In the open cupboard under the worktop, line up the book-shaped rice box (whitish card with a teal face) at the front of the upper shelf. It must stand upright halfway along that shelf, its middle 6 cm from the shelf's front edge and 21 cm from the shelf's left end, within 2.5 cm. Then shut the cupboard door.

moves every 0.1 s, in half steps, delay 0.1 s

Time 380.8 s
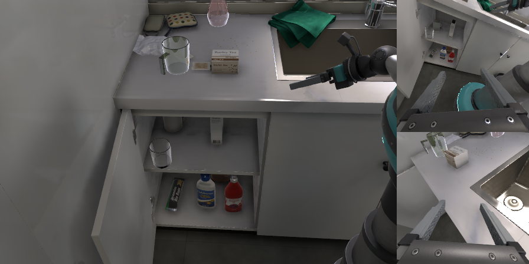C542 R569652464433558547569525568080e629608372 L513666329520548585592461500080e563615261

hold
R498500501
R490496503502500503500
R475488504508498507500
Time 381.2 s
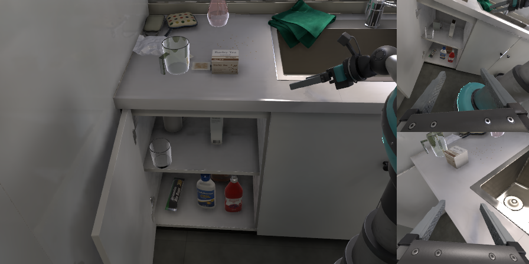C542 R569652464433557547569525568080e629608372 L513665329520548585592461500080e563615261

R461482506513498510500e494506502
R449474510518498513500e492506506
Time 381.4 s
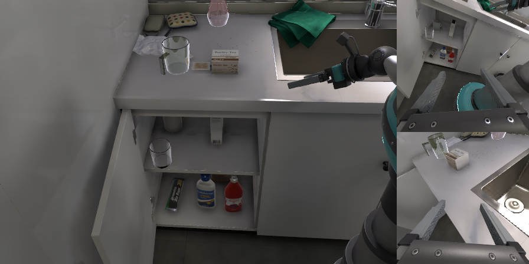C542 R565650464431554548568525569080e628609372 L513665329520548585592461500080e563615261

R439466513521498517500e489510509
R427456514523500520500e482514509
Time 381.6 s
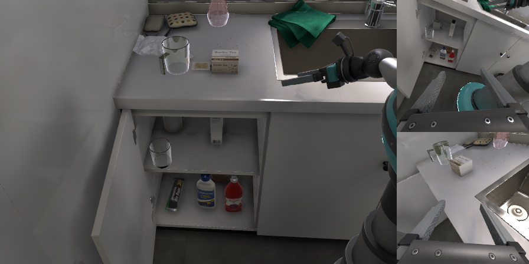C542 R559647466428546551566523571080e627610373 L513665329520548585592461500080e563615261

R422448514526504523500e479516509
R420442512530506525500e476516509
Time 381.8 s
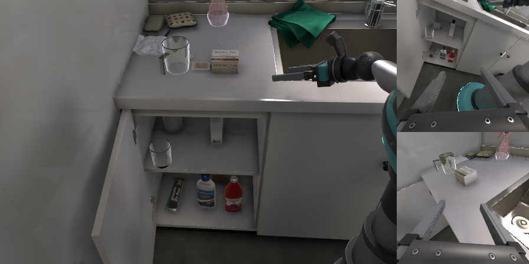C542 R551642467425536555564522573080e625612374 L513665329520548585592461500080e563615261

R423440513528510526500e472518510
R428438512527516524500e470518511
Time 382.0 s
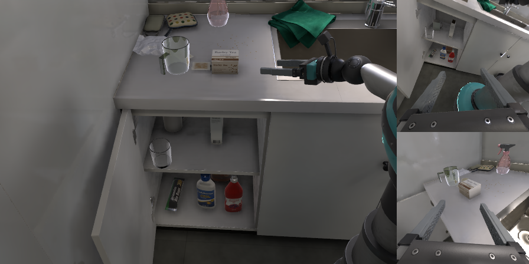C542 R543636469424522561564520574080e622613375 L513665329520548585592461500080e563615261

R435438508524520524500e467518511
R443442505520524522500e466518512
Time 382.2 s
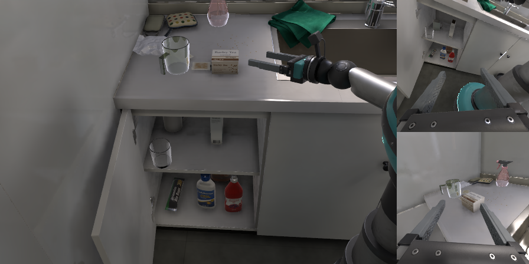C542 R535630470426510567567518572080e619615376 L513665329520548585592461500080e563615261

R450454504514528517500e463518511
R457462501508530514500e462518513
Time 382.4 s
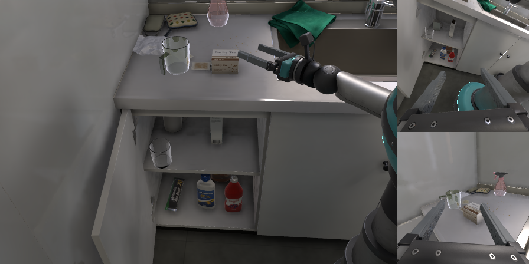C542 R529624470432499574572519566080e615617378 L513666329520548585592461500080e563615261

R466478496501532507500e463516514
R470492491494532502500e460516514
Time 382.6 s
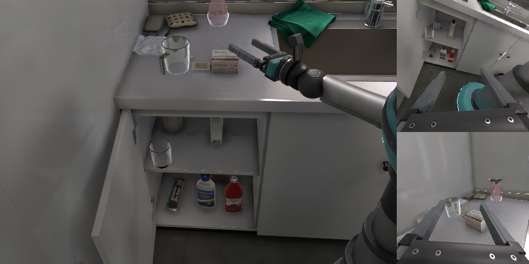C542 R525621470441495581579521558080e611619379 L513666329520548585592461500080e563615261

R472508487486530498500e458514515
R471520482479528493500e455512518
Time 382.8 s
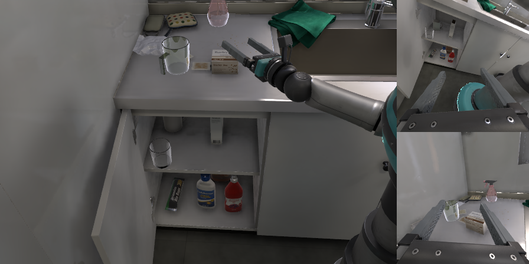C542 R521620469451498587585523548080e606621381 L513665329520548585592461500080e563615261

R472530474476524489500e455510518
R471538464473518483500e460510517
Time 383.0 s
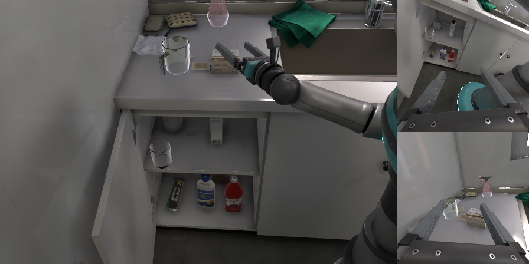C542 R518623467460506591590524537080e601622383 L513665329520548585592461500080e563615261

R474542457473514478500e462508517
R477542452473510476500e464506516
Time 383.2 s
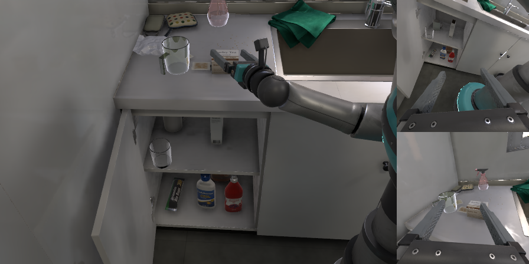C542 R515627462466518593593521530080e597623384 L513666329520548585592461500080e563615261

R480540449474506474500e467504513
R483538450476502476500e470504511
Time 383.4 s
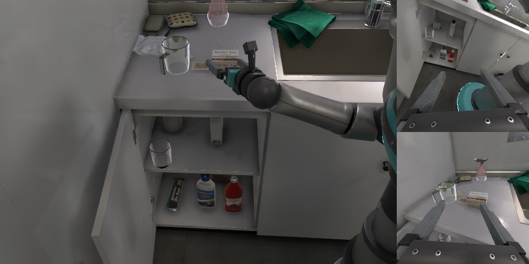C542 R513631457472529591596515525080e593623386 L513665329520548585592461500080e563615261

R485532453477500477500e473502511
R488526459479498481500e474500513
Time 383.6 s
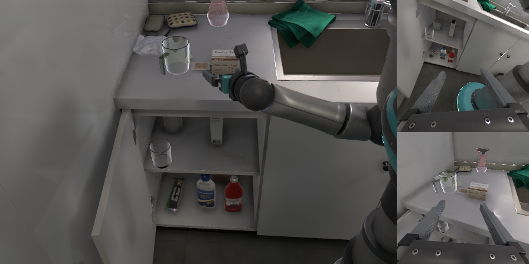C542 R511635452475539588597508524080e590623387 L513666329520548585592461500080e563615261

R488520466482498484500e476500514
R490516477486500488500e477500513
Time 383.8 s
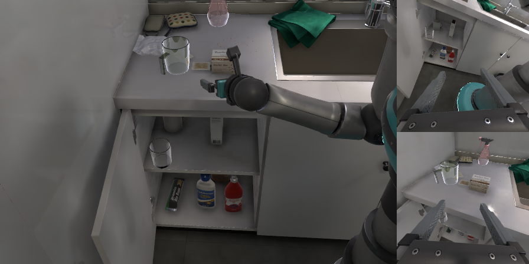C542 R510637447477547585597503524080e588623388 L513665329520548585592461500080e563615261

R492510486489500493500e480500511
R495506491e488500507
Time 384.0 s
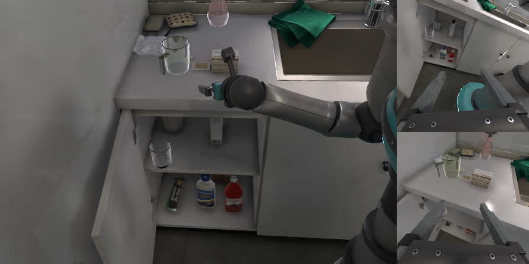C542 R508639445479552583597500524080e586623390 L513665329520548585592461500080e563615261

R498502497497500500500e495500504
hold
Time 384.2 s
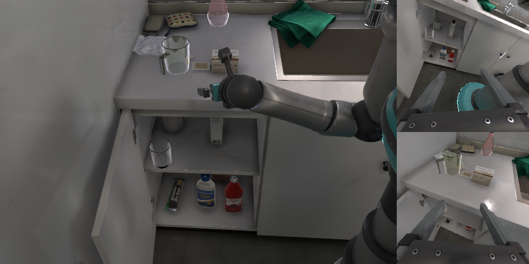C542 R508639444480554582597500524080e585623390 L513665329520548585592461500080e563615261

hold
hold
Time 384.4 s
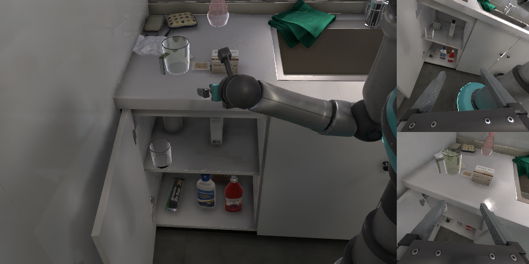C542 R508639444480554582597500524080e585623390 L513665329520548585592461500080e563615261

L500502500
R500506500 L500506500
R500514500e498514501 L500514500e500514500
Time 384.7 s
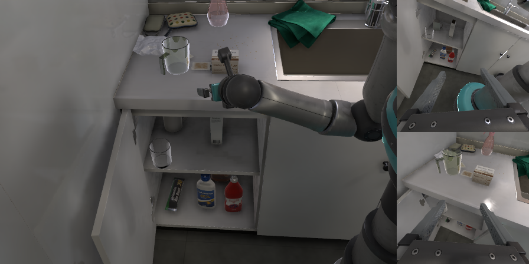C542 R508639445480554582597500524080e586623390 L513666329520548585592461500080e563615261

R500524500e497526500 L500522500e502526499
R500530500e497534500 L500530500e502534499
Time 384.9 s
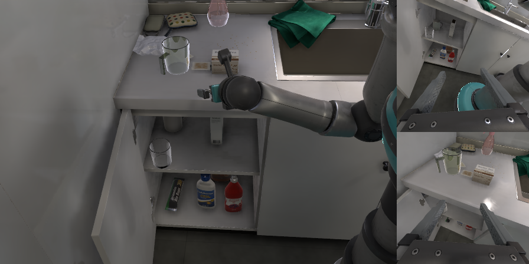C542 R508642445480554582597500524080e585626390 L513668329520548586592461500080e563618261

R500536500e497538500 L500536500e500538500
R500544500e500542500 L500544500e498542501
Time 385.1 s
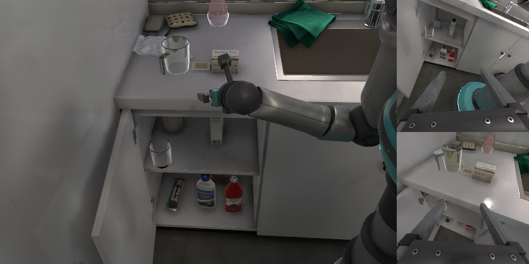C542 R508645445480554582597500524080e585630390 L513671329520548585592461500080e563622261

R500552500e500542500 L500552500e497544502
R500552500e502542499 L500552500e498544504
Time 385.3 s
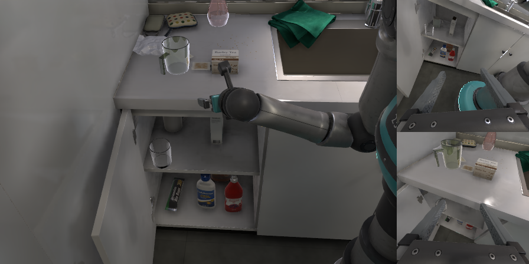C542 R508650445480554582597500524080e586635390 L513676329520548585592461500080e562627262

R502546499e500542500 L500546500e498542501
R500544500e499542498 L500542500e500542500
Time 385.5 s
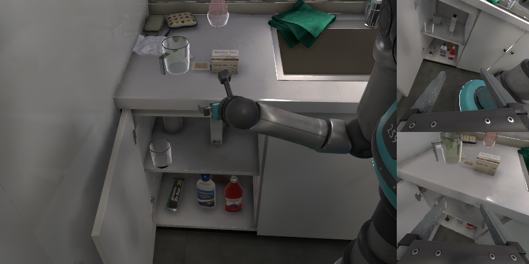C542 R508656445480554582597500524080e586639390 L513682329520548586592461500080e562631262

R500542500e497542500 L500542500e500542500
R500540500e497542500 L500540500e500542500
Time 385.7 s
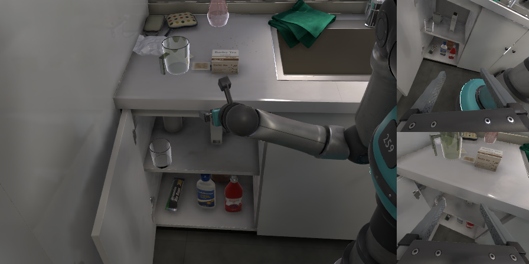C542 R508661444480554582597500524080e586644390 L513687329520548586592461500080e562636262

R500540500e498542501 L500540500e500542500
R500542500e498542501 L499542498e500542500
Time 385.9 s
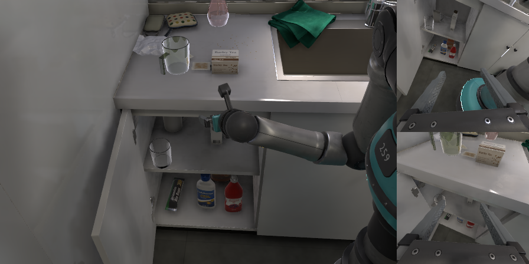C542 R508665444480554582597500524080e586648390 L513691329520548586592461500080e562640262

R500542500e498542501 L500542500e500542500
R500542500e497542500 L500542500e500542500
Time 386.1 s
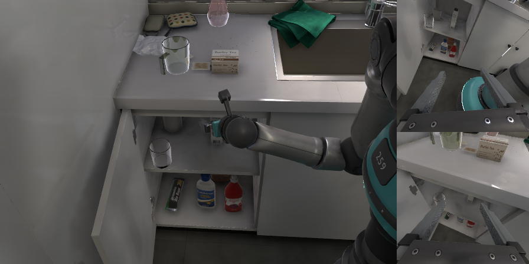C542 R508670444480554582597500524080e586653390 L513696329520548585592461500080e562645262

R500542500e497542500 L500542500e500542500
R500540500e497542500 L500540500e499542498
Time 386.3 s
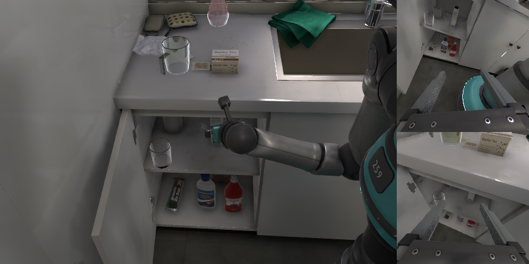C542 R508674444480554582597500524080e586657390 L513700329520548586592461500080e562649262

R500542500e498542501 L500542500e500542500
R500542500e498542501 L500542500e500542500
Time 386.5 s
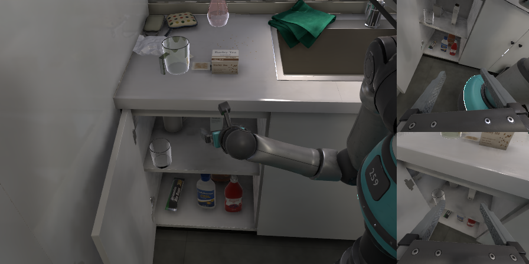C542 R508679444480554582597500524080e586662390 L513705329520548586592461500080e562654262

R500544500e500542500 L500544500e500542500
R500540500e497542500 L500542500e500542500
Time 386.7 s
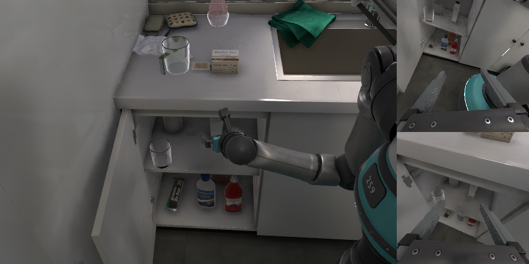C542 R508683444480554582597500524080e586667390 L513709329520548586592461500080e562658262

R500542500e497542500 L500542500e500542500
R500542500e497542500 L500542500e500542500
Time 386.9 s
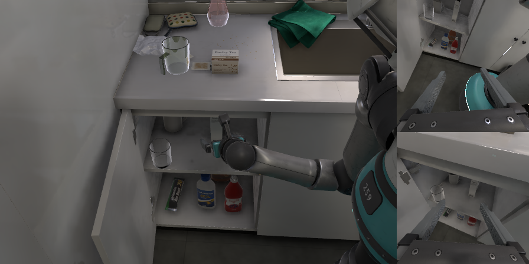C542 R508688444480554582597500524080e586671390 L513714329520548586592461500080e562663262

R500544500e500542500 L500542500e500542500
R500542500e500542500 L500542500e500542500
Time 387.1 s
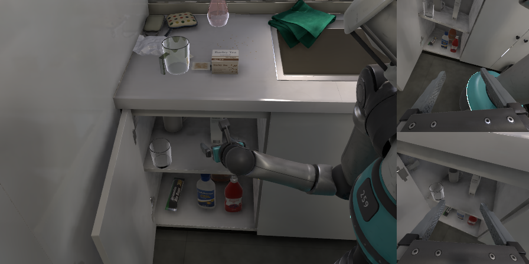C542 R508692445480554582597500524080e586676390 L513718329520548586592461500080e562668262

R500540500e498542501 L500540500e500542500
R500542500e498542501 L500542500e500542500
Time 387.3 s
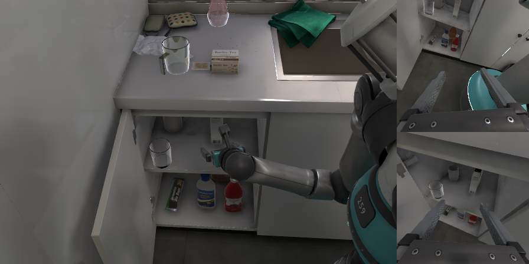C542 R508697444480554582597500524080e586680390 L513723329520548586592461500080e562672262

R500542500e499542498 L500542500e500542500
R500540500e499542498 L500540500e500542500
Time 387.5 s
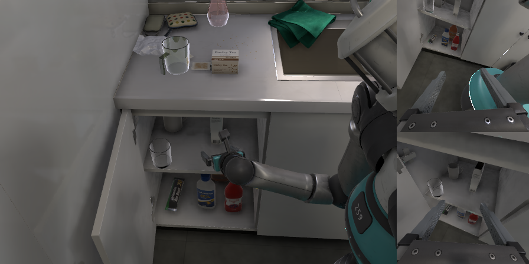C542 R508701444480554582597500524080e586685390 L513727329520548586592461500080e562677262

R502540499e498542501 L500540500e500542500
R500542500e498542501 L500542500e500542500
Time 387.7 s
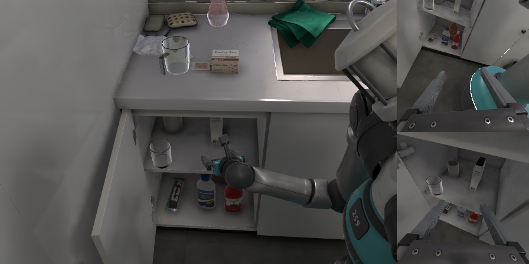C542 R508706444480554582597500524080e586689390 L513732329520548586592461500080e562681262

R500540500e498542501 L500540500e499540498
R500534500e496542501 L500534500e500540497
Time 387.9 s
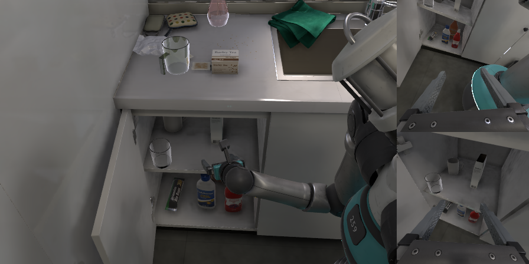C542 R508710444480554582597500524080e586694390 L513736329520548586592461500080e562686262

R500526500e496538501 L500526500e502536496
R500518500e496524501 L500518500e502524496
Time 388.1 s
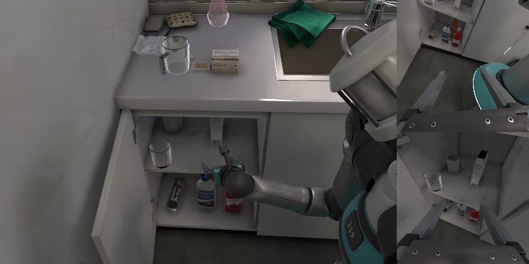C542 R508714444480554582597500524080e585698390 L513740329520548586592461500080e563690261

Re498510501 L500510500e500510500
L500504500
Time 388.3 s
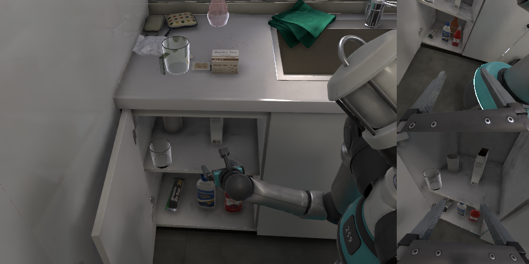C542 R508715444480554582597500524080e585699390 L513741329520548585592461500080e563691261

R500502500
hold
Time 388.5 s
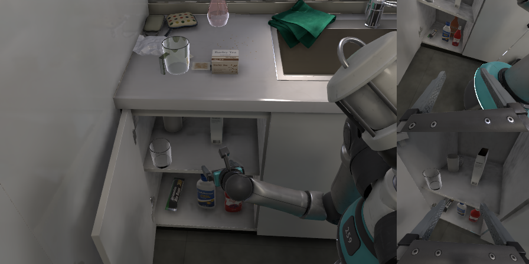C542 R508715444480554582597500524080e585699390 L513741329520548585592461500080e563691261

hold
R500504503500502500496
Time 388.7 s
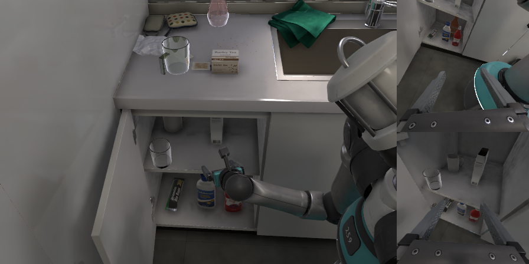C542 R508715444480554582597500524080e585699390 L513741329520548585592461500080e563691261

R500518516502508499500
R498534532504514499500
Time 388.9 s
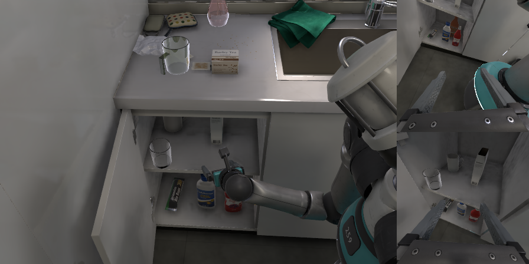C542 R508716445481554582597500523076e584699390 L513741329520548585592461500080e563691261

R497550554506520501500
R495558571506524501500
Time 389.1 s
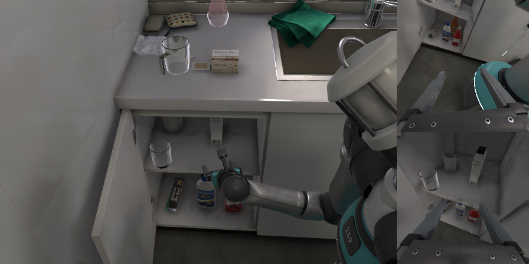C542 R508720449486552584599499517076e581699391 L513741329520548585592461500080e563691261

R498552584506524501500e452492533
R501538591506518501500e460488542
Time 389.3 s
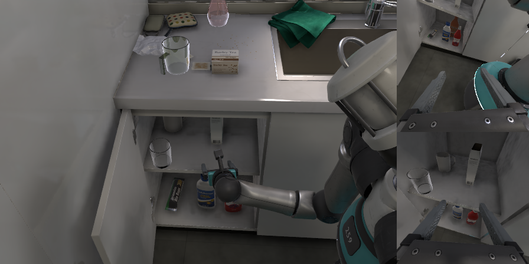C542 R507727458494550586600499507076e576698394 L513741329520548585592461500080e563691261

R505526596503512500500e468484546
R506520597503510500500e470482549
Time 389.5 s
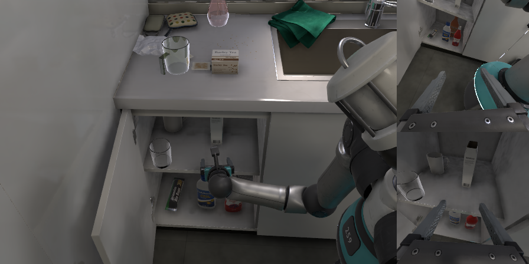C542 R507730468499548588600499501076e572696399 L513741329520548585592461500080e563691261

R507512599503508500500
R507508599
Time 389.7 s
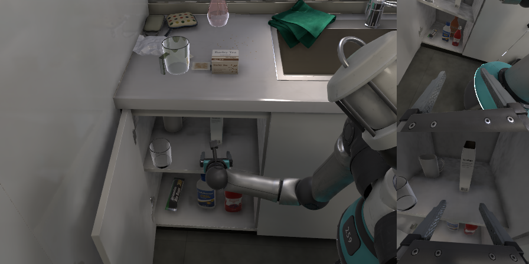C542 R508732478503547588600499497076e569694404 L513741329520548585592461500080e563691261

R507506589500504500500
R507504576500504500500
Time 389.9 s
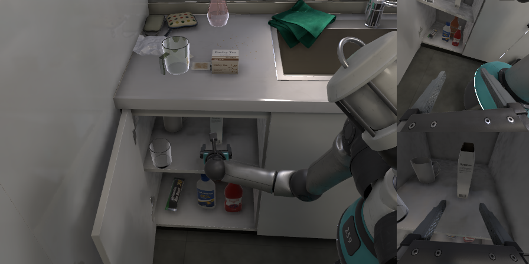C542 R509733489504547588600499496076e566692409 L513741329520548585592461500080e563691261

R505504557
R502502542501502502500
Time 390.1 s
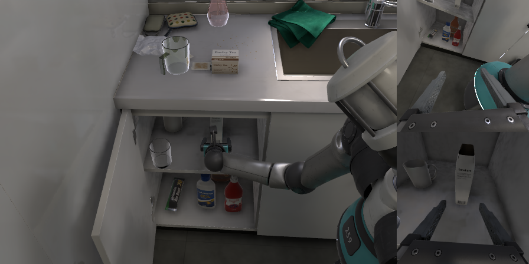C542 R510733497506547588600499494076e564690412 L513741329520548585592461500080e563691261

R502502522
R499500506500500500500
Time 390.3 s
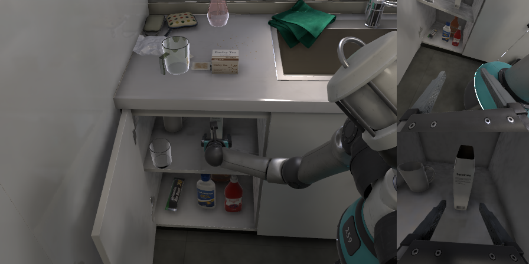C542 R510733500506547588600500493076e562689414 L513741329520548585592461500080e563691261

hold
hold
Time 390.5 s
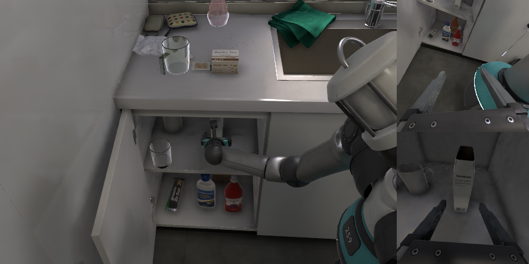C542 R510733501506547588600500493076e562689414 L513741329520548585592461500080e563691261

R501502520500500500493
R501502540
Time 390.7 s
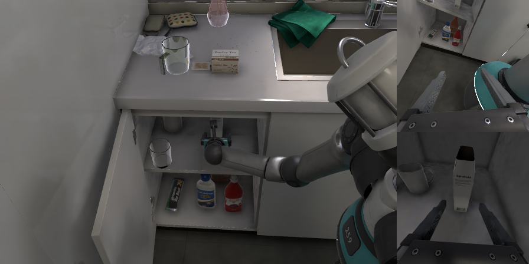C542 R510734502506547588600500493075e562688414 L513741329520548585592461500080e563691261

R502500554
R502502557500498500493
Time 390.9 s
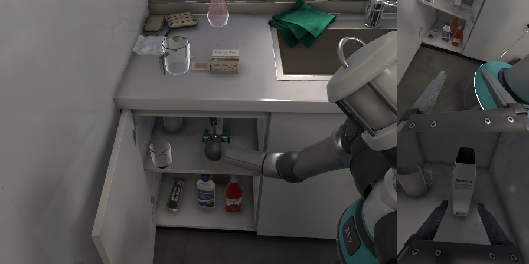C542 R510734508506547588600500493069e559685417 L513741329520548585592461500080e563691261

R502502560
R501502556
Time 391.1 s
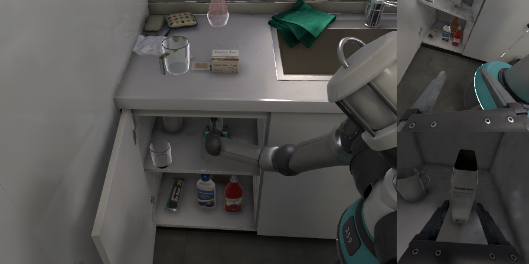C542 R511734514506546588600500494062e556681421 L513741329520548585592461500080e563691261

R499502544
R501502530498500501500
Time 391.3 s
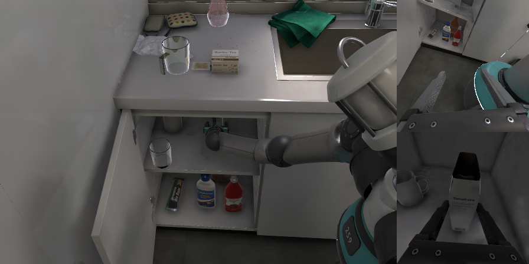C542 R511734519505546588600500494062e551675425 L513741329520548585592461500080e563691261

R501502514
R501500504500500500497
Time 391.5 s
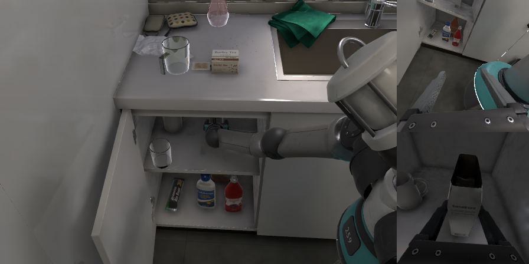C542 R511734521505547588600500494062e548672426 L513741329520548585592461500080e563691261

R500500500500500500497
R500500500500500500493
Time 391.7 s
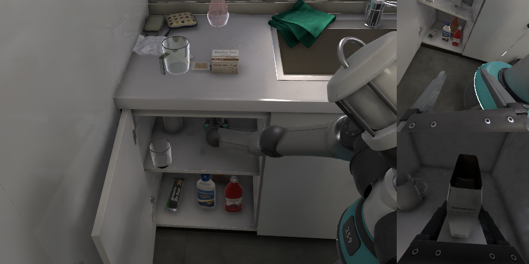C542 R511734521505547588600500494059e548672426 L513741329520548585592461500080e563691261

hold
R500500500500500500493
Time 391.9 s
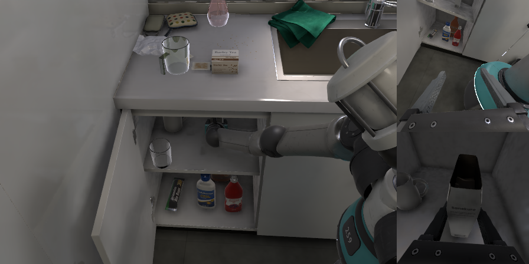C542 R511734521505547588600500494053e548672426 L513741329520548585592461500080e563691261

hold
R500500500500500500493
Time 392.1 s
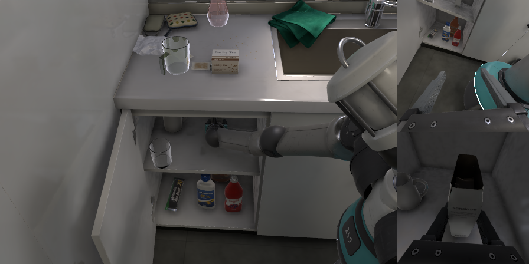C542 R511734521506547588600500494048e548672426 L513741329520548585592461500080e563691261

hold
R499498498500500500493
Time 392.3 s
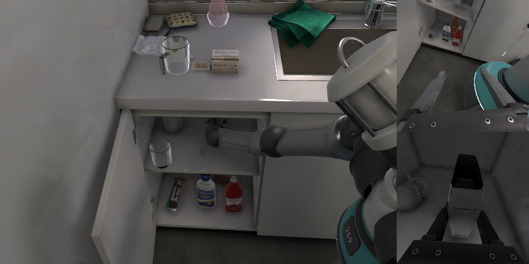C542 R511734521506547588600500494048e548672426 L513741329520548585592461500080e563691261

R497490500
R500482500
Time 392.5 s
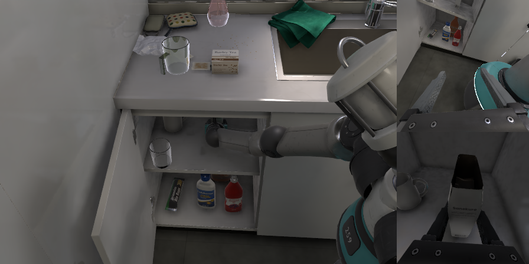C542 R511734521506547588600500494048e549673426 L513741329520548585592461500080e563691261

R501482502
hold
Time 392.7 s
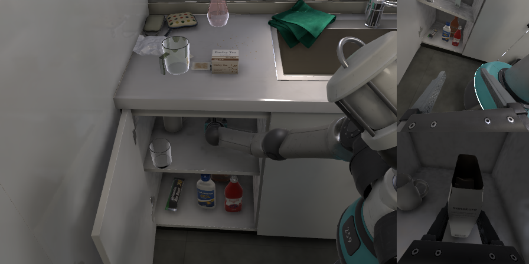C542 R511732521506548588600500494047e551675425 L513741329520548585592461500080e563691261

R497492500
hold
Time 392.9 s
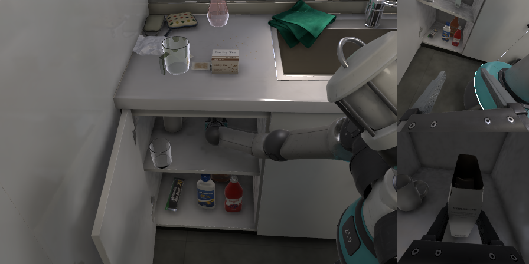C542 R511732521506547588600500494047e551675425 L513741329520548585592461500080e563691261

hold
R488498479
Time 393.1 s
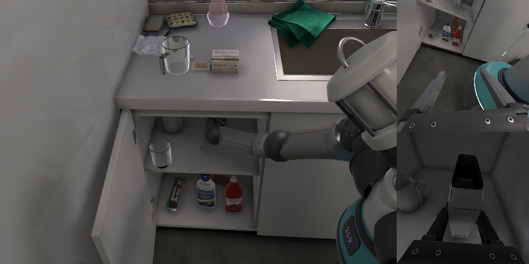C542 R511732521506547588600500494047e552675425 L513741329520548585592461500080e563691261

R476498457e509522480
R467498439
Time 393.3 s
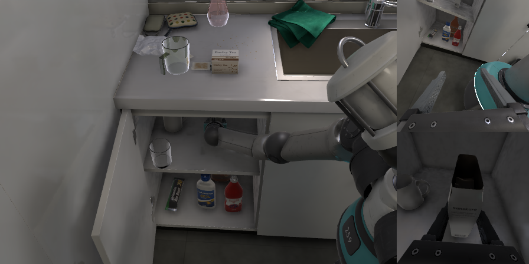C542 R508732516506548588600500494047e552678423 L513741329520548585592461500080e563691261

R465496433503502500500
R461496429
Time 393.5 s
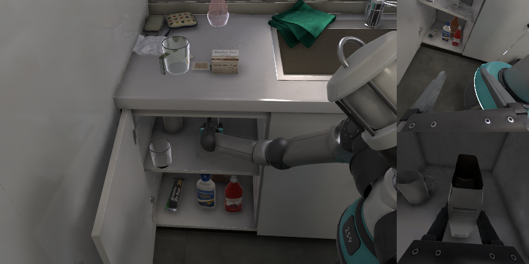C542 R505732509506547588600500493047e552680419 L513741329520548585592461500080e563691261

R462496430503502500500
R464496432
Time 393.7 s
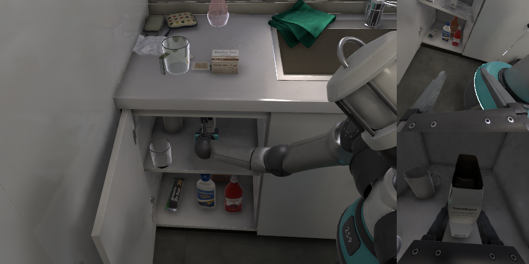C542 R501732502507547588600500492047e551682415 L513741329520548585592461500080e563691261

R465498436501502502500
R471500451
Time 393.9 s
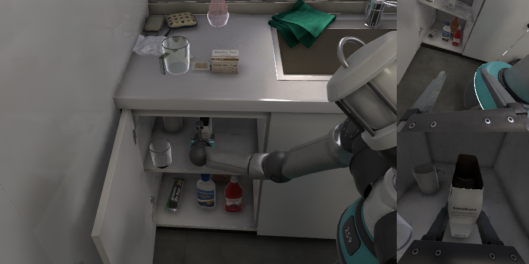C542 R497732495507547588600500492047e549683411 L513741329520548585592461500080e563691261

R482506468
R492512483
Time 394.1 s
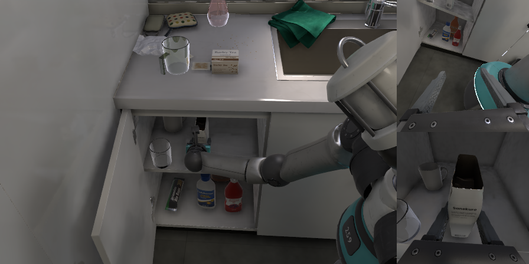C542 R495733491507547588600500491047e547683409 L513741329520548585592461500080e563691261

R496512495
R499508498
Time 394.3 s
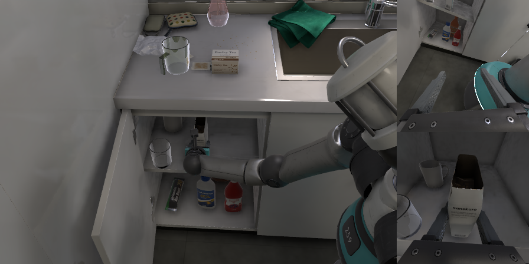C542 R494734491507547588600500492048e546682409 L513741329520548585592461500080e563691261

hold
hold
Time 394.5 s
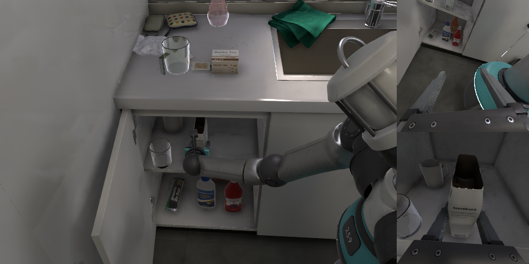C542 R494734491507546588600500492047e546682409 L513741329520548585592461500080e563691261

R500498500
hold
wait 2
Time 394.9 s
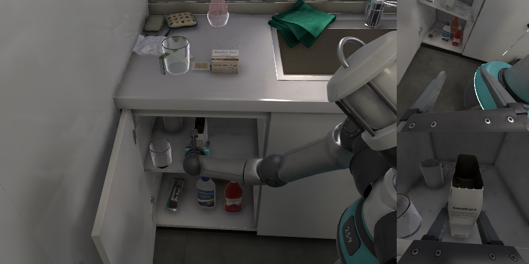C542 R494734491507546588600500492047e546682409 L513741329520548585592461500080e563691261

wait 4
R500498500500500500513
R500500500
hold
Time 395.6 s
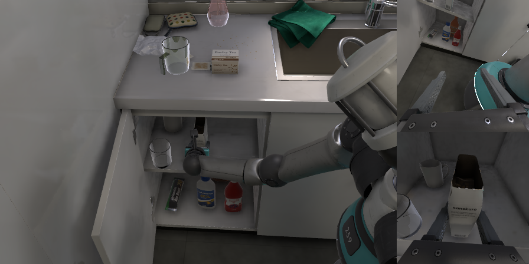C542 R494734491507546588600500492054e546682409 L513741329520548585592461500080e563691261

hold
R500500500500500500510
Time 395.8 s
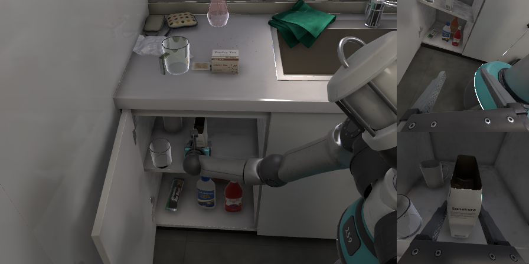C542 R494734491507546588600500492060e546682409 L513741329520548585592461500080e563691261

R500502487
R499504470
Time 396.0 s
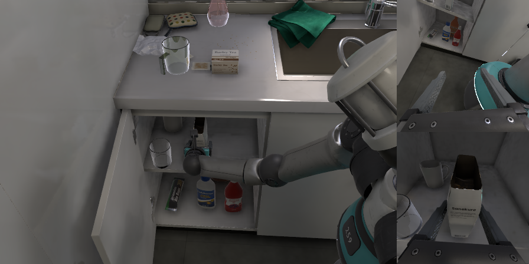C542 R494734491507546588600500492071e546683409 L513741329520548585592461500080e563691261

R497504448
R495500435
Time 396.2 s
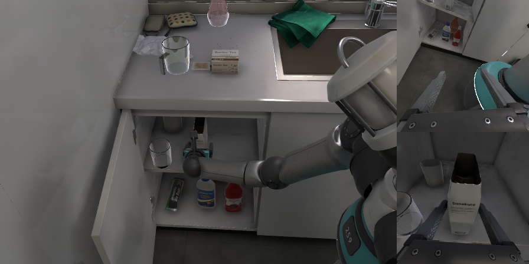C542 R494734486507546588600500492070e548685406 L513741329520548585592461500080e563691261

R494500428502500499500
R495498430
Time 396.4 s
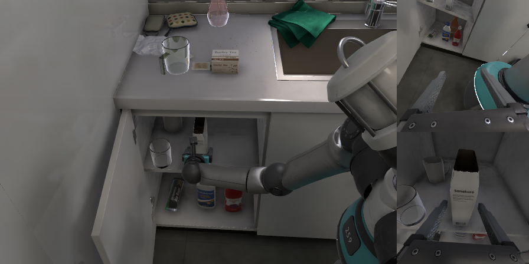C542 R493734479507546588600500492070e549687401 L513741329520548585592461500080e563691261

R495498440503500500500
R495500453
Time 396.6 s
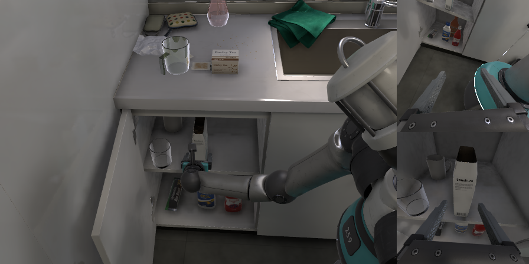C542 R493734472507546589600500492070e550689397 L513741329520548585592461500080e563691261

R496500470
hold
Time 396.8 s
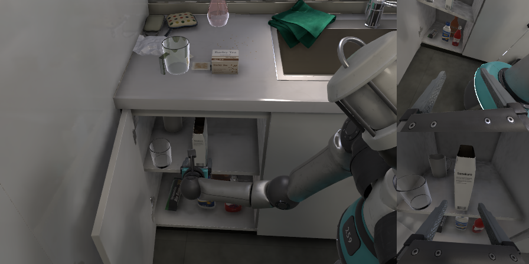C542 R492734467507545589600500492070e551690395 L513741329520548585592461500080e563691261

hold
hold
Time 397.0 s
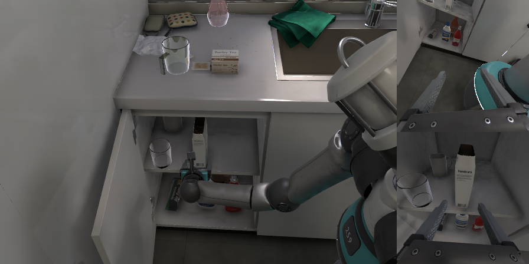C542 R492734466507545589600500492070e551690394 L513741329520548585592461500080e563691261

R500498500
R500498500e499498508 L500498500
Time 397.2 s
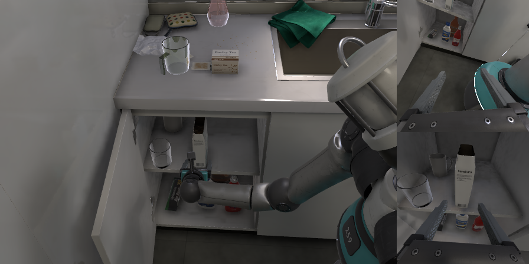C542 R492734466507545589600500492070e551690394 L513741329520548585592461500080e563691261

R500490500e499488508 L500490500e500490500
R501476502e498474504 L500476500e500476500
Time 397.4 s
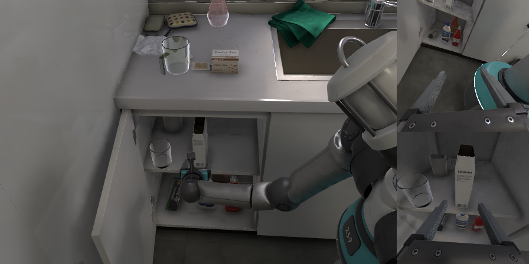C542 R492733466507545589600500492070e551689395 L513741329520548585592461500080e563690261

R500460500e499462498 L500460500e500462500
R500450500e500456500 L500450500e500456497
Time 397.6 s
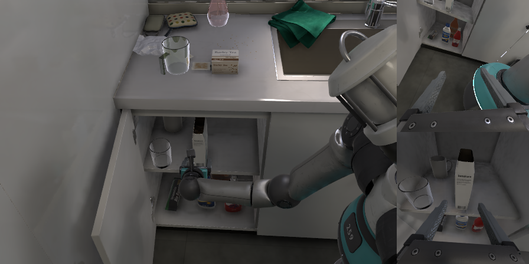C542 R492729466507545589600500492070e551685395 L513736329520548586592461500080e563686261

R500446500e502456499 L500446500e502454496
R500450500e500456500 L500450500e502456496
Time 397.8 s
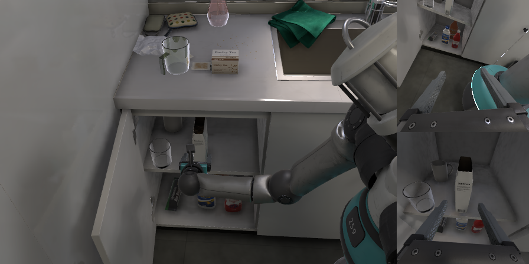C542 R492723466507545589600501492070e551680395 L513730329520548585592461500080e563681261

R502458499e497456500 L500456500e500458500
R500458500e498456501 L500458500e500458500
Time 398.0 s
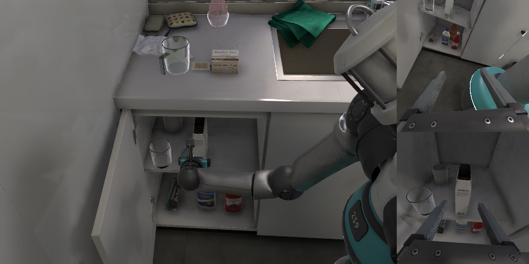C542 R492718466507545589600500492070e551676395 L513725329520548585592461500080e563676261

R500458500e498456501 L500458500e500458500
R500458500e497456500 L500460500e500458500
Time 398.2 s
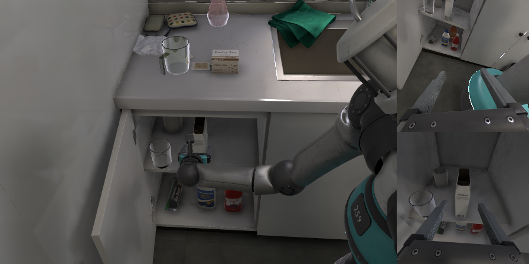C542 R492713466507545589600500492070e551671395 L513721329520548585592461500080e563672261

R500466500e496454501 L500468500e498458504
R500482500e496468501 L501482502e497472505
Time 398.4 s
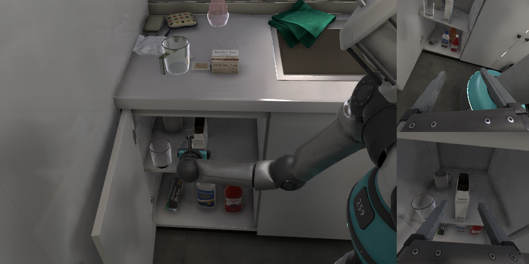C542 R492709466507545589600500492070e551666395 L513717329520548585592461500080e563667261

hold
L500500500
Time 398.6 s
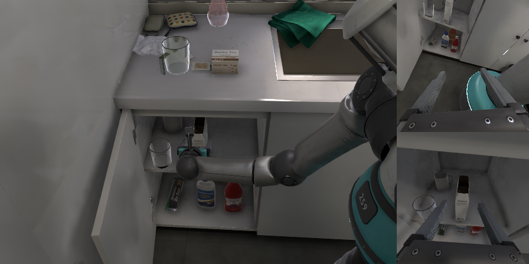C542 R492709466507545589600500492070e551664395 L513717329520548585592461500080e563666262

hold
hold
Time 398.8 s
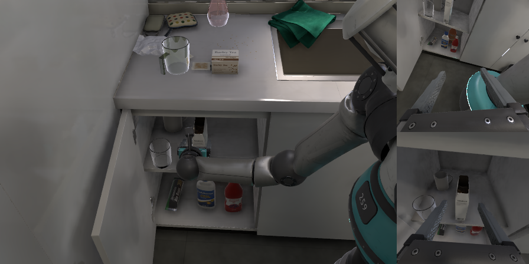C542 R492709466507545589600500492070e551665395 L513717329520548585592461500080e563666261

R499498496500500500460
R493488475497494500460
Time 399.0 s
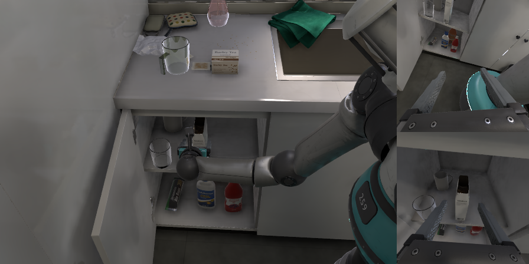C542 R492709466507545589600500492070e551665395 L513717329520548585592461500080e563666261

R487476452495486497460
R480464427492476496460
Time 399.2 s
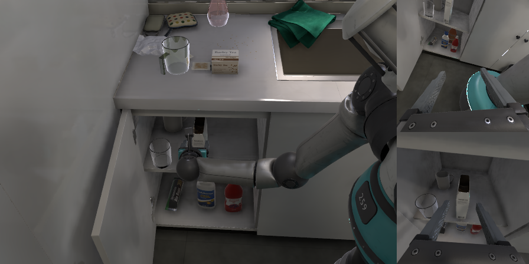C542 R491706461503547588600499497052e553667392 L513716329520548585592461500080e563666261

R473456409491472495460e539522462
R468452402491472495460e524514463
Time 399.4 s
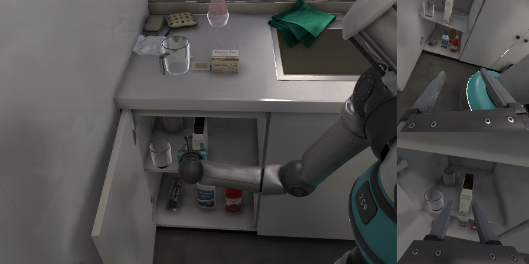C542 R488702451495550586600498507034e558669388 L513717329520548585592461500080e563666261

R462450405491472495466e510506461
R458448406492474496500e497500461
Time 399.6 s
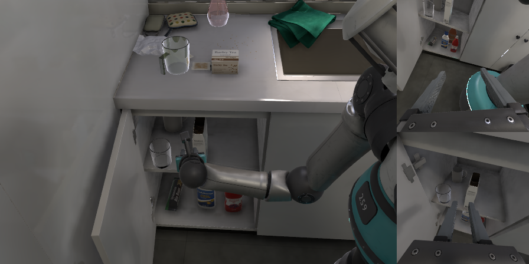C542 R484697441487553583598496518016e559670384 L513716329520548585592461500080e563666261

R455446405492476496500e487494464
R452446408492476496500
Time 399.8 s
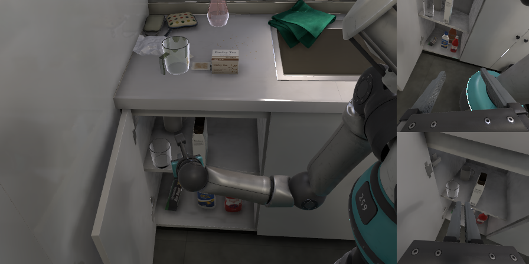C542 R479691431480556580596496527000e558669380 L513716329520548585592461500080e563666261

R452448411492476496500
R452448411492478496500
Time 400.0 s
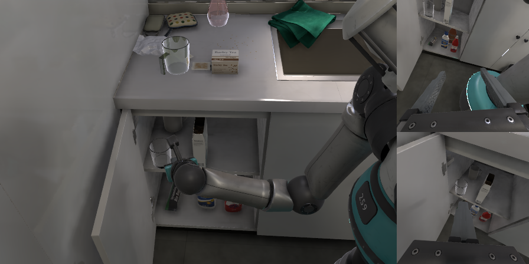C542 R474685421474559576593495536000e555668376 L513716329520548585592461500080e563666261

R451446409490478497500e464480480
R451446409490476497500e459478494
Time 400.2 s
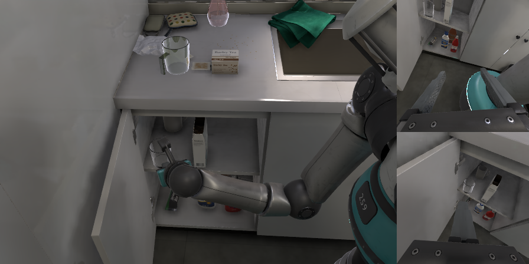C542 R469679411468562572590496543000e551666373 L513717329520548585592461500080e563666261

R452448411492476496500e455472492
R446450410492476496500e452466482
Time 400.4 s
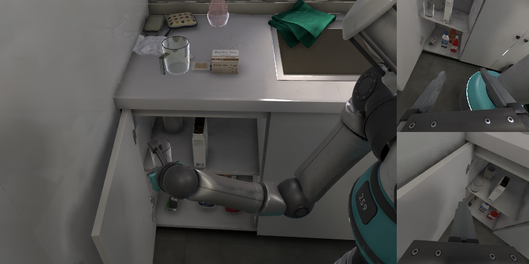C542 R464674401463564567586496551000e547663372 L513716329520548585592461500080e563666261

R439452413492474496500e448460483
R425460425489472496500e445452485
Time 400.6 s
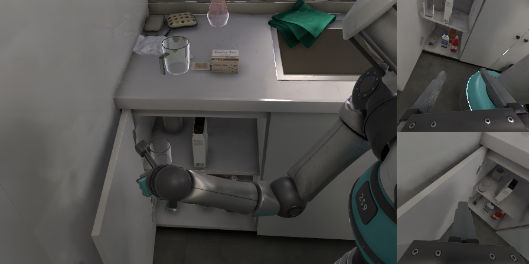C542 R457668392458567561580496559000e541659370 L513717329520548585592461500080e563666261

R412468437489472496500e442446488
R406484459489474496500e445444495
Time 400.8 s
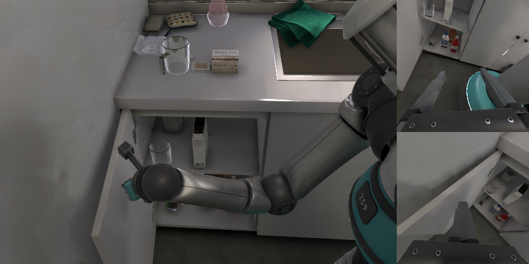C542 R448665385453570554574497567000e535653369 L513716329520548585592461500080e563666261

R412500483490476497500
R428506496493480498500
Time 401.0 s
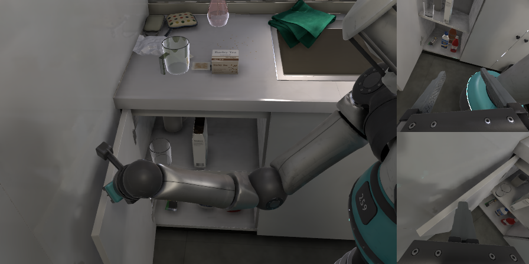C542 R439664383450572548568499574000e529647369 L513716329520548585592461500080e563666261

R449506500494486499500
R472504500
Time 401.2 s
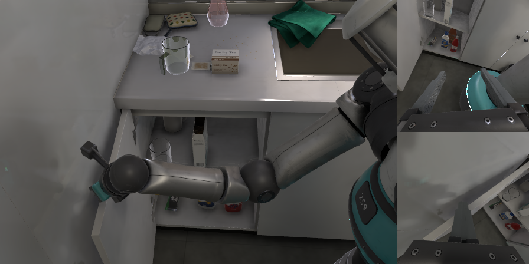C542 R433665382448574544564499577000e526643369 L513716329520548585592461500080e563666261

hold
hold
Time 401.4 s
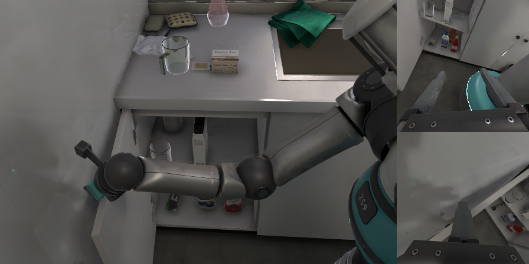C542 R431665382448574543563500578000e526642370 L513716329520548585592461500080e563666261

hold
R496518501500498500500
R494534499
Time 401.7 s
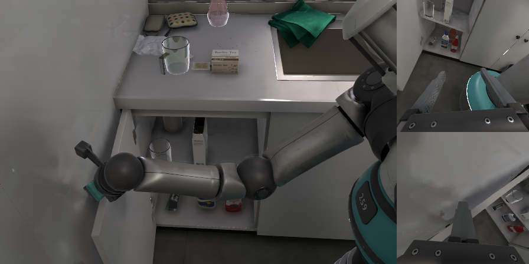C542 R431666382447574543563500578000e526643370 L513716329520548585592461500080e563666261

R497544500
R504540499
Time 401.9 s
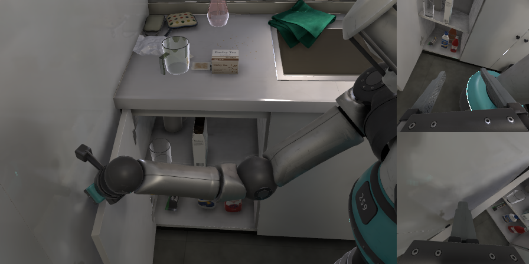C542 R431670382447574542562500578000e527644370 L513716329520548585592461500080e563666261

R531528501501500502500
R562520501502502503500
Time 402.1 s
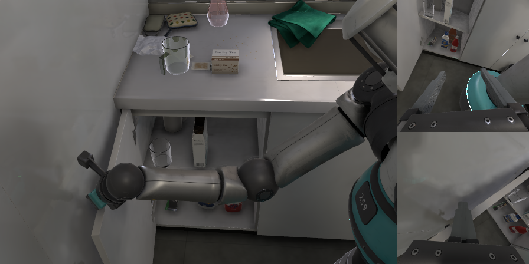C542 R431673382446573542562500578000e529647369 L513716329520548585592461500080e563666261

R590520507503506500500e568572499
R601516512503508500500e574570510
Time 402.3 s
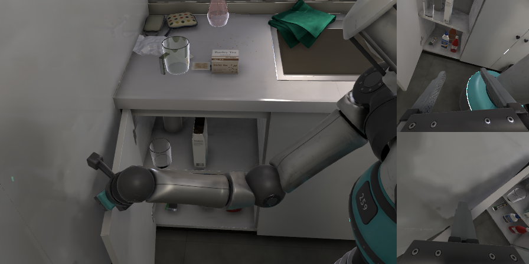C542 R439674382445572544563501578000e536655369 L513716329520548585592461500080e563666261

R607508519504508502500e578564515
R610500525504508505500e582556514
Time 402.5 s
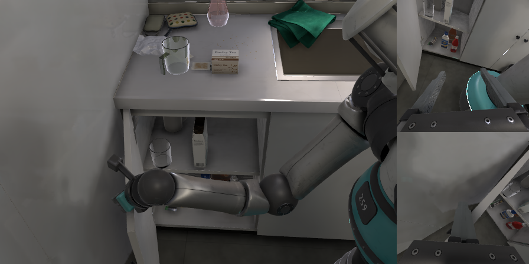C542 R450675384446571546565500576000e544661371 L513716329520548585592461500080e563666261

R609502534502510503500e584548515
R608502542504512502500e582540519
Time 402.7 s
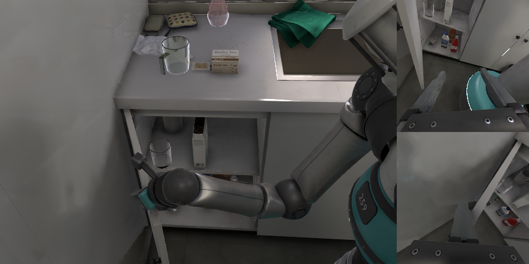C542 R461675387446569548567500574000e553667372 L513716329520548585592461500080e563666261

R604504550504512502500e580534523
R600504556504512502500e581530522
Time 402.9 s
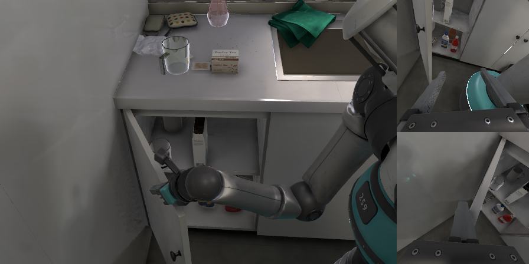C542 R472675392448568551570500571000e562670375 L513716329520548585592461500080e563666261

R595504562504514502500e581524515
R590506569504514502500
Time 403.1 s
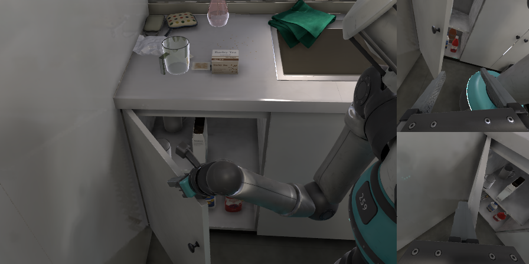C542 R482675398449566555573500568000e570673377 L513716329520548586592461500080e563666261

R585506575504516502500
R579510577504516502500
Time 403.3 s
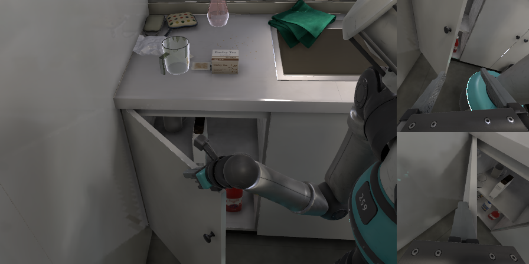C542 R491674405450565557576500565000e578674379 L513716329520548586592461500080e563666261

R572514581505518503500
R559512581507518505500e560498534
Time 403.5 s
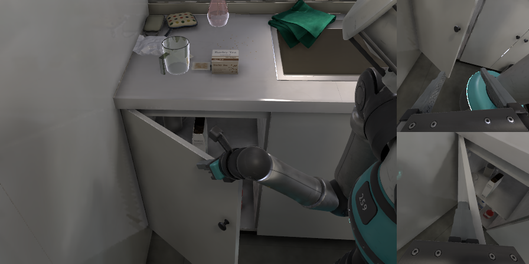C542 R500676413453564561579500561000e585675382 L513716329520548586592461500080e563666261

R550516575505516503500e549496533
R542518572504516502500e542494528
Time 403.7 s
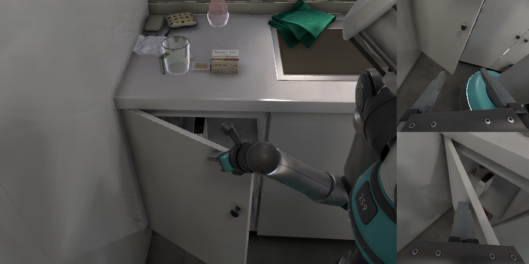C542 R505677422456562565583500555000e591674386 L513716329520548585592461500080e563666261

R535520567504514502500e535494521
R528522564504514502500e528494519
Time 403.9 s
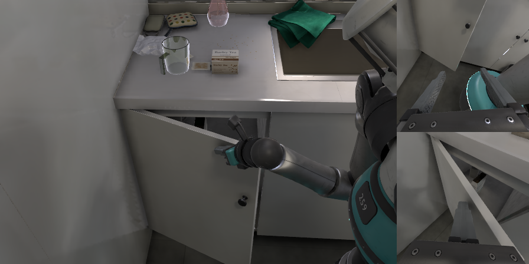C542 R510679429460561568586500551000e595674388 L513716329520548585592461500080e563666261

R525524560503512500500
R521522555503512500500
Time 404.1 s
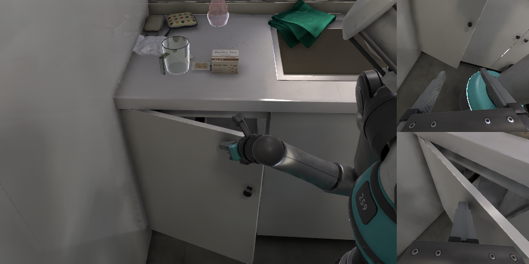C542 R513682436463560571588500547000e597673390 L513716329520548585592461500080e563666261

R517520550503510500500
R513520548502510503500
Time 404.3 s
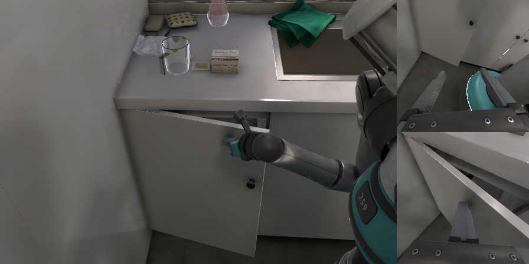C542 R515684442466559573590500543000e599673391 L513716329520548585592461500080e563666261

R511518545502510503500
R510518541503508500500
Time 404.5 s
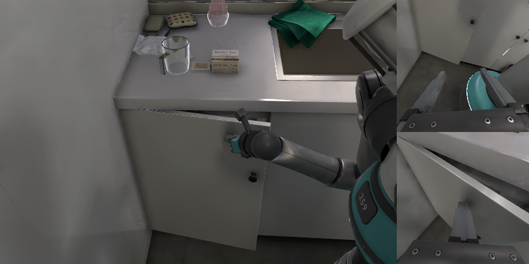C542 R516687447468558575592500540000e599672392 L513716329520548585592461500080e563666261

R507516535502508499500
R505514529501506502500
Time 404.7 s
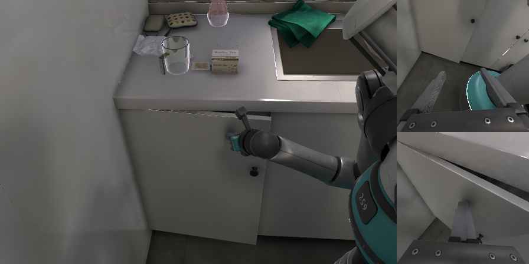C542 R517688451470557576593500537000e599672393 L513716329520548585592461500080e563666261

R502508516501504502500
R502502506
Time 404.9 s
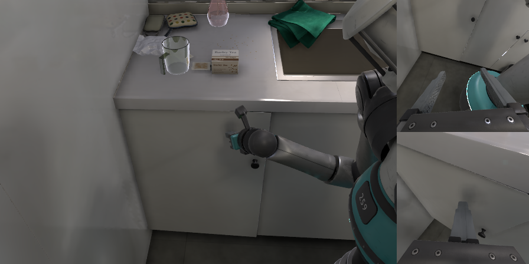C542 R518690454471557577594500535000e599672394 L513716329520548585592461500080e563666261

hold
hold
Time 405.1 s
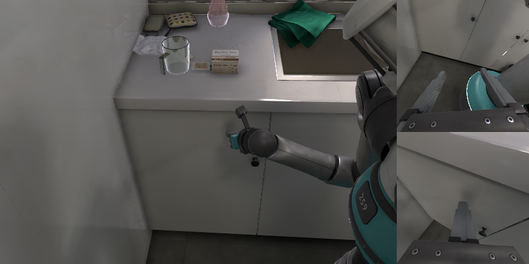C542 R518690454472557577594500535000e599672394 L513716329520548585592461500080e563666261

R501500479500500500520e503500495
R501500456500500500540e503502482
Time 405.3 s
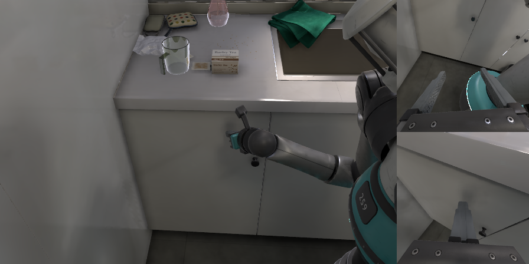C542 R518690453472557577594500535000e599672393 L513716329520548585592461500080e563666261

R501500440500500500540
R499500434500500500540
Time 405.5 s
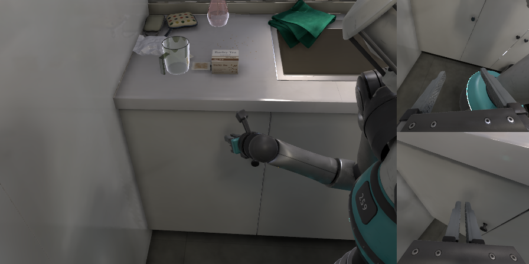C542 R518690447471557577594500535018e599673390 L513716329520548585592461500080e563666261

R499500434500500500540
R500502442499500498540
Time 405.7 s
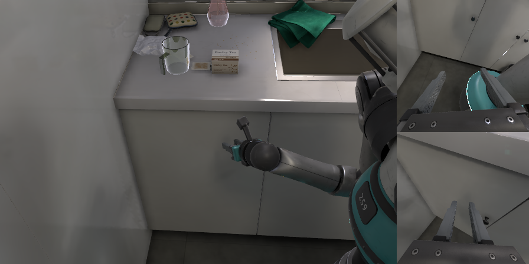C542 R518690439471557577594500535036e600673385 L513716329520548585592461500080e563666261

R499500454500500500540
R501500469500500500535
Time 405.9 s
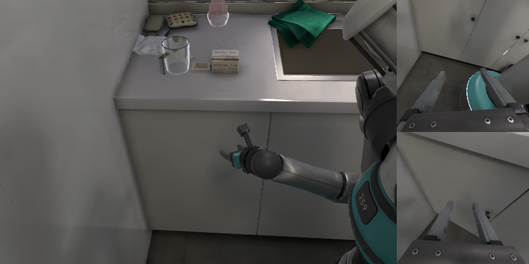C542 R518690434472557577594500535054e600673382 L513716329520548585592461500080e563666261

R500500484
hold
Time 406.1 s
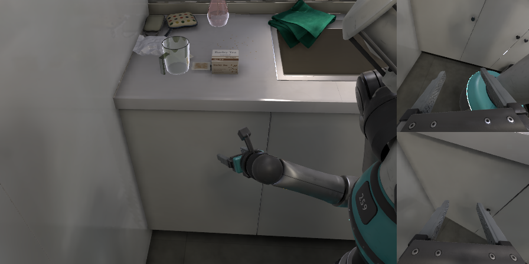C542 R518690432472557577594500535072e600673380 L513716329520548585592461500080e563666261

hold
hold
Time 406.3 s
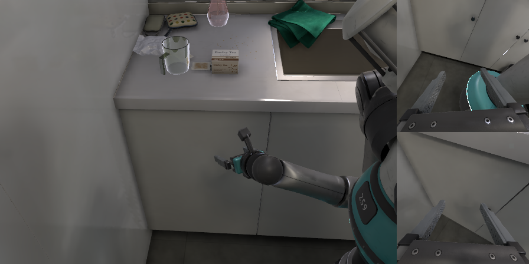C542 R518690432472557577594500535080e600673380 L513716329520548585592461500080e563666261

hold
hold
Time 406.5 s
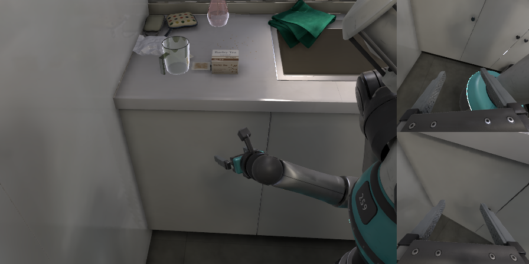C542 R518690432472557577594500535080e600673380 L513716329520548585592461500080e563666261

hold
hold
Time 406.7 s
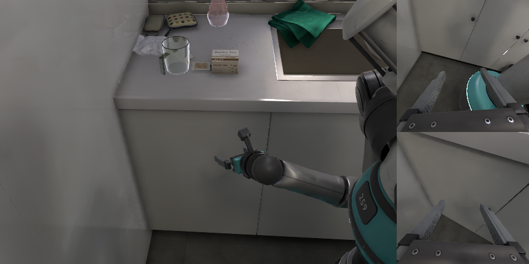C542 R518690432472557577594500535080e600673380 L513716329520548585592461500080e563666261

hold
hold
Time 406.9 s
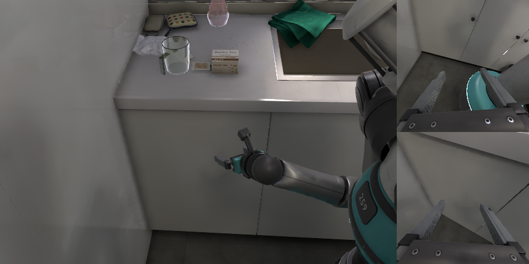C542 R518690432472557577594500535080e600673380 L513716329520548585592461500080e563666261

hold
hold
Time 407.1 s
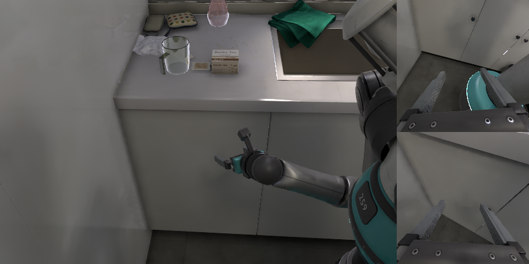C542 R518690432472557577594500535080e600673380 L513716329520548585592461500080e563666261

done
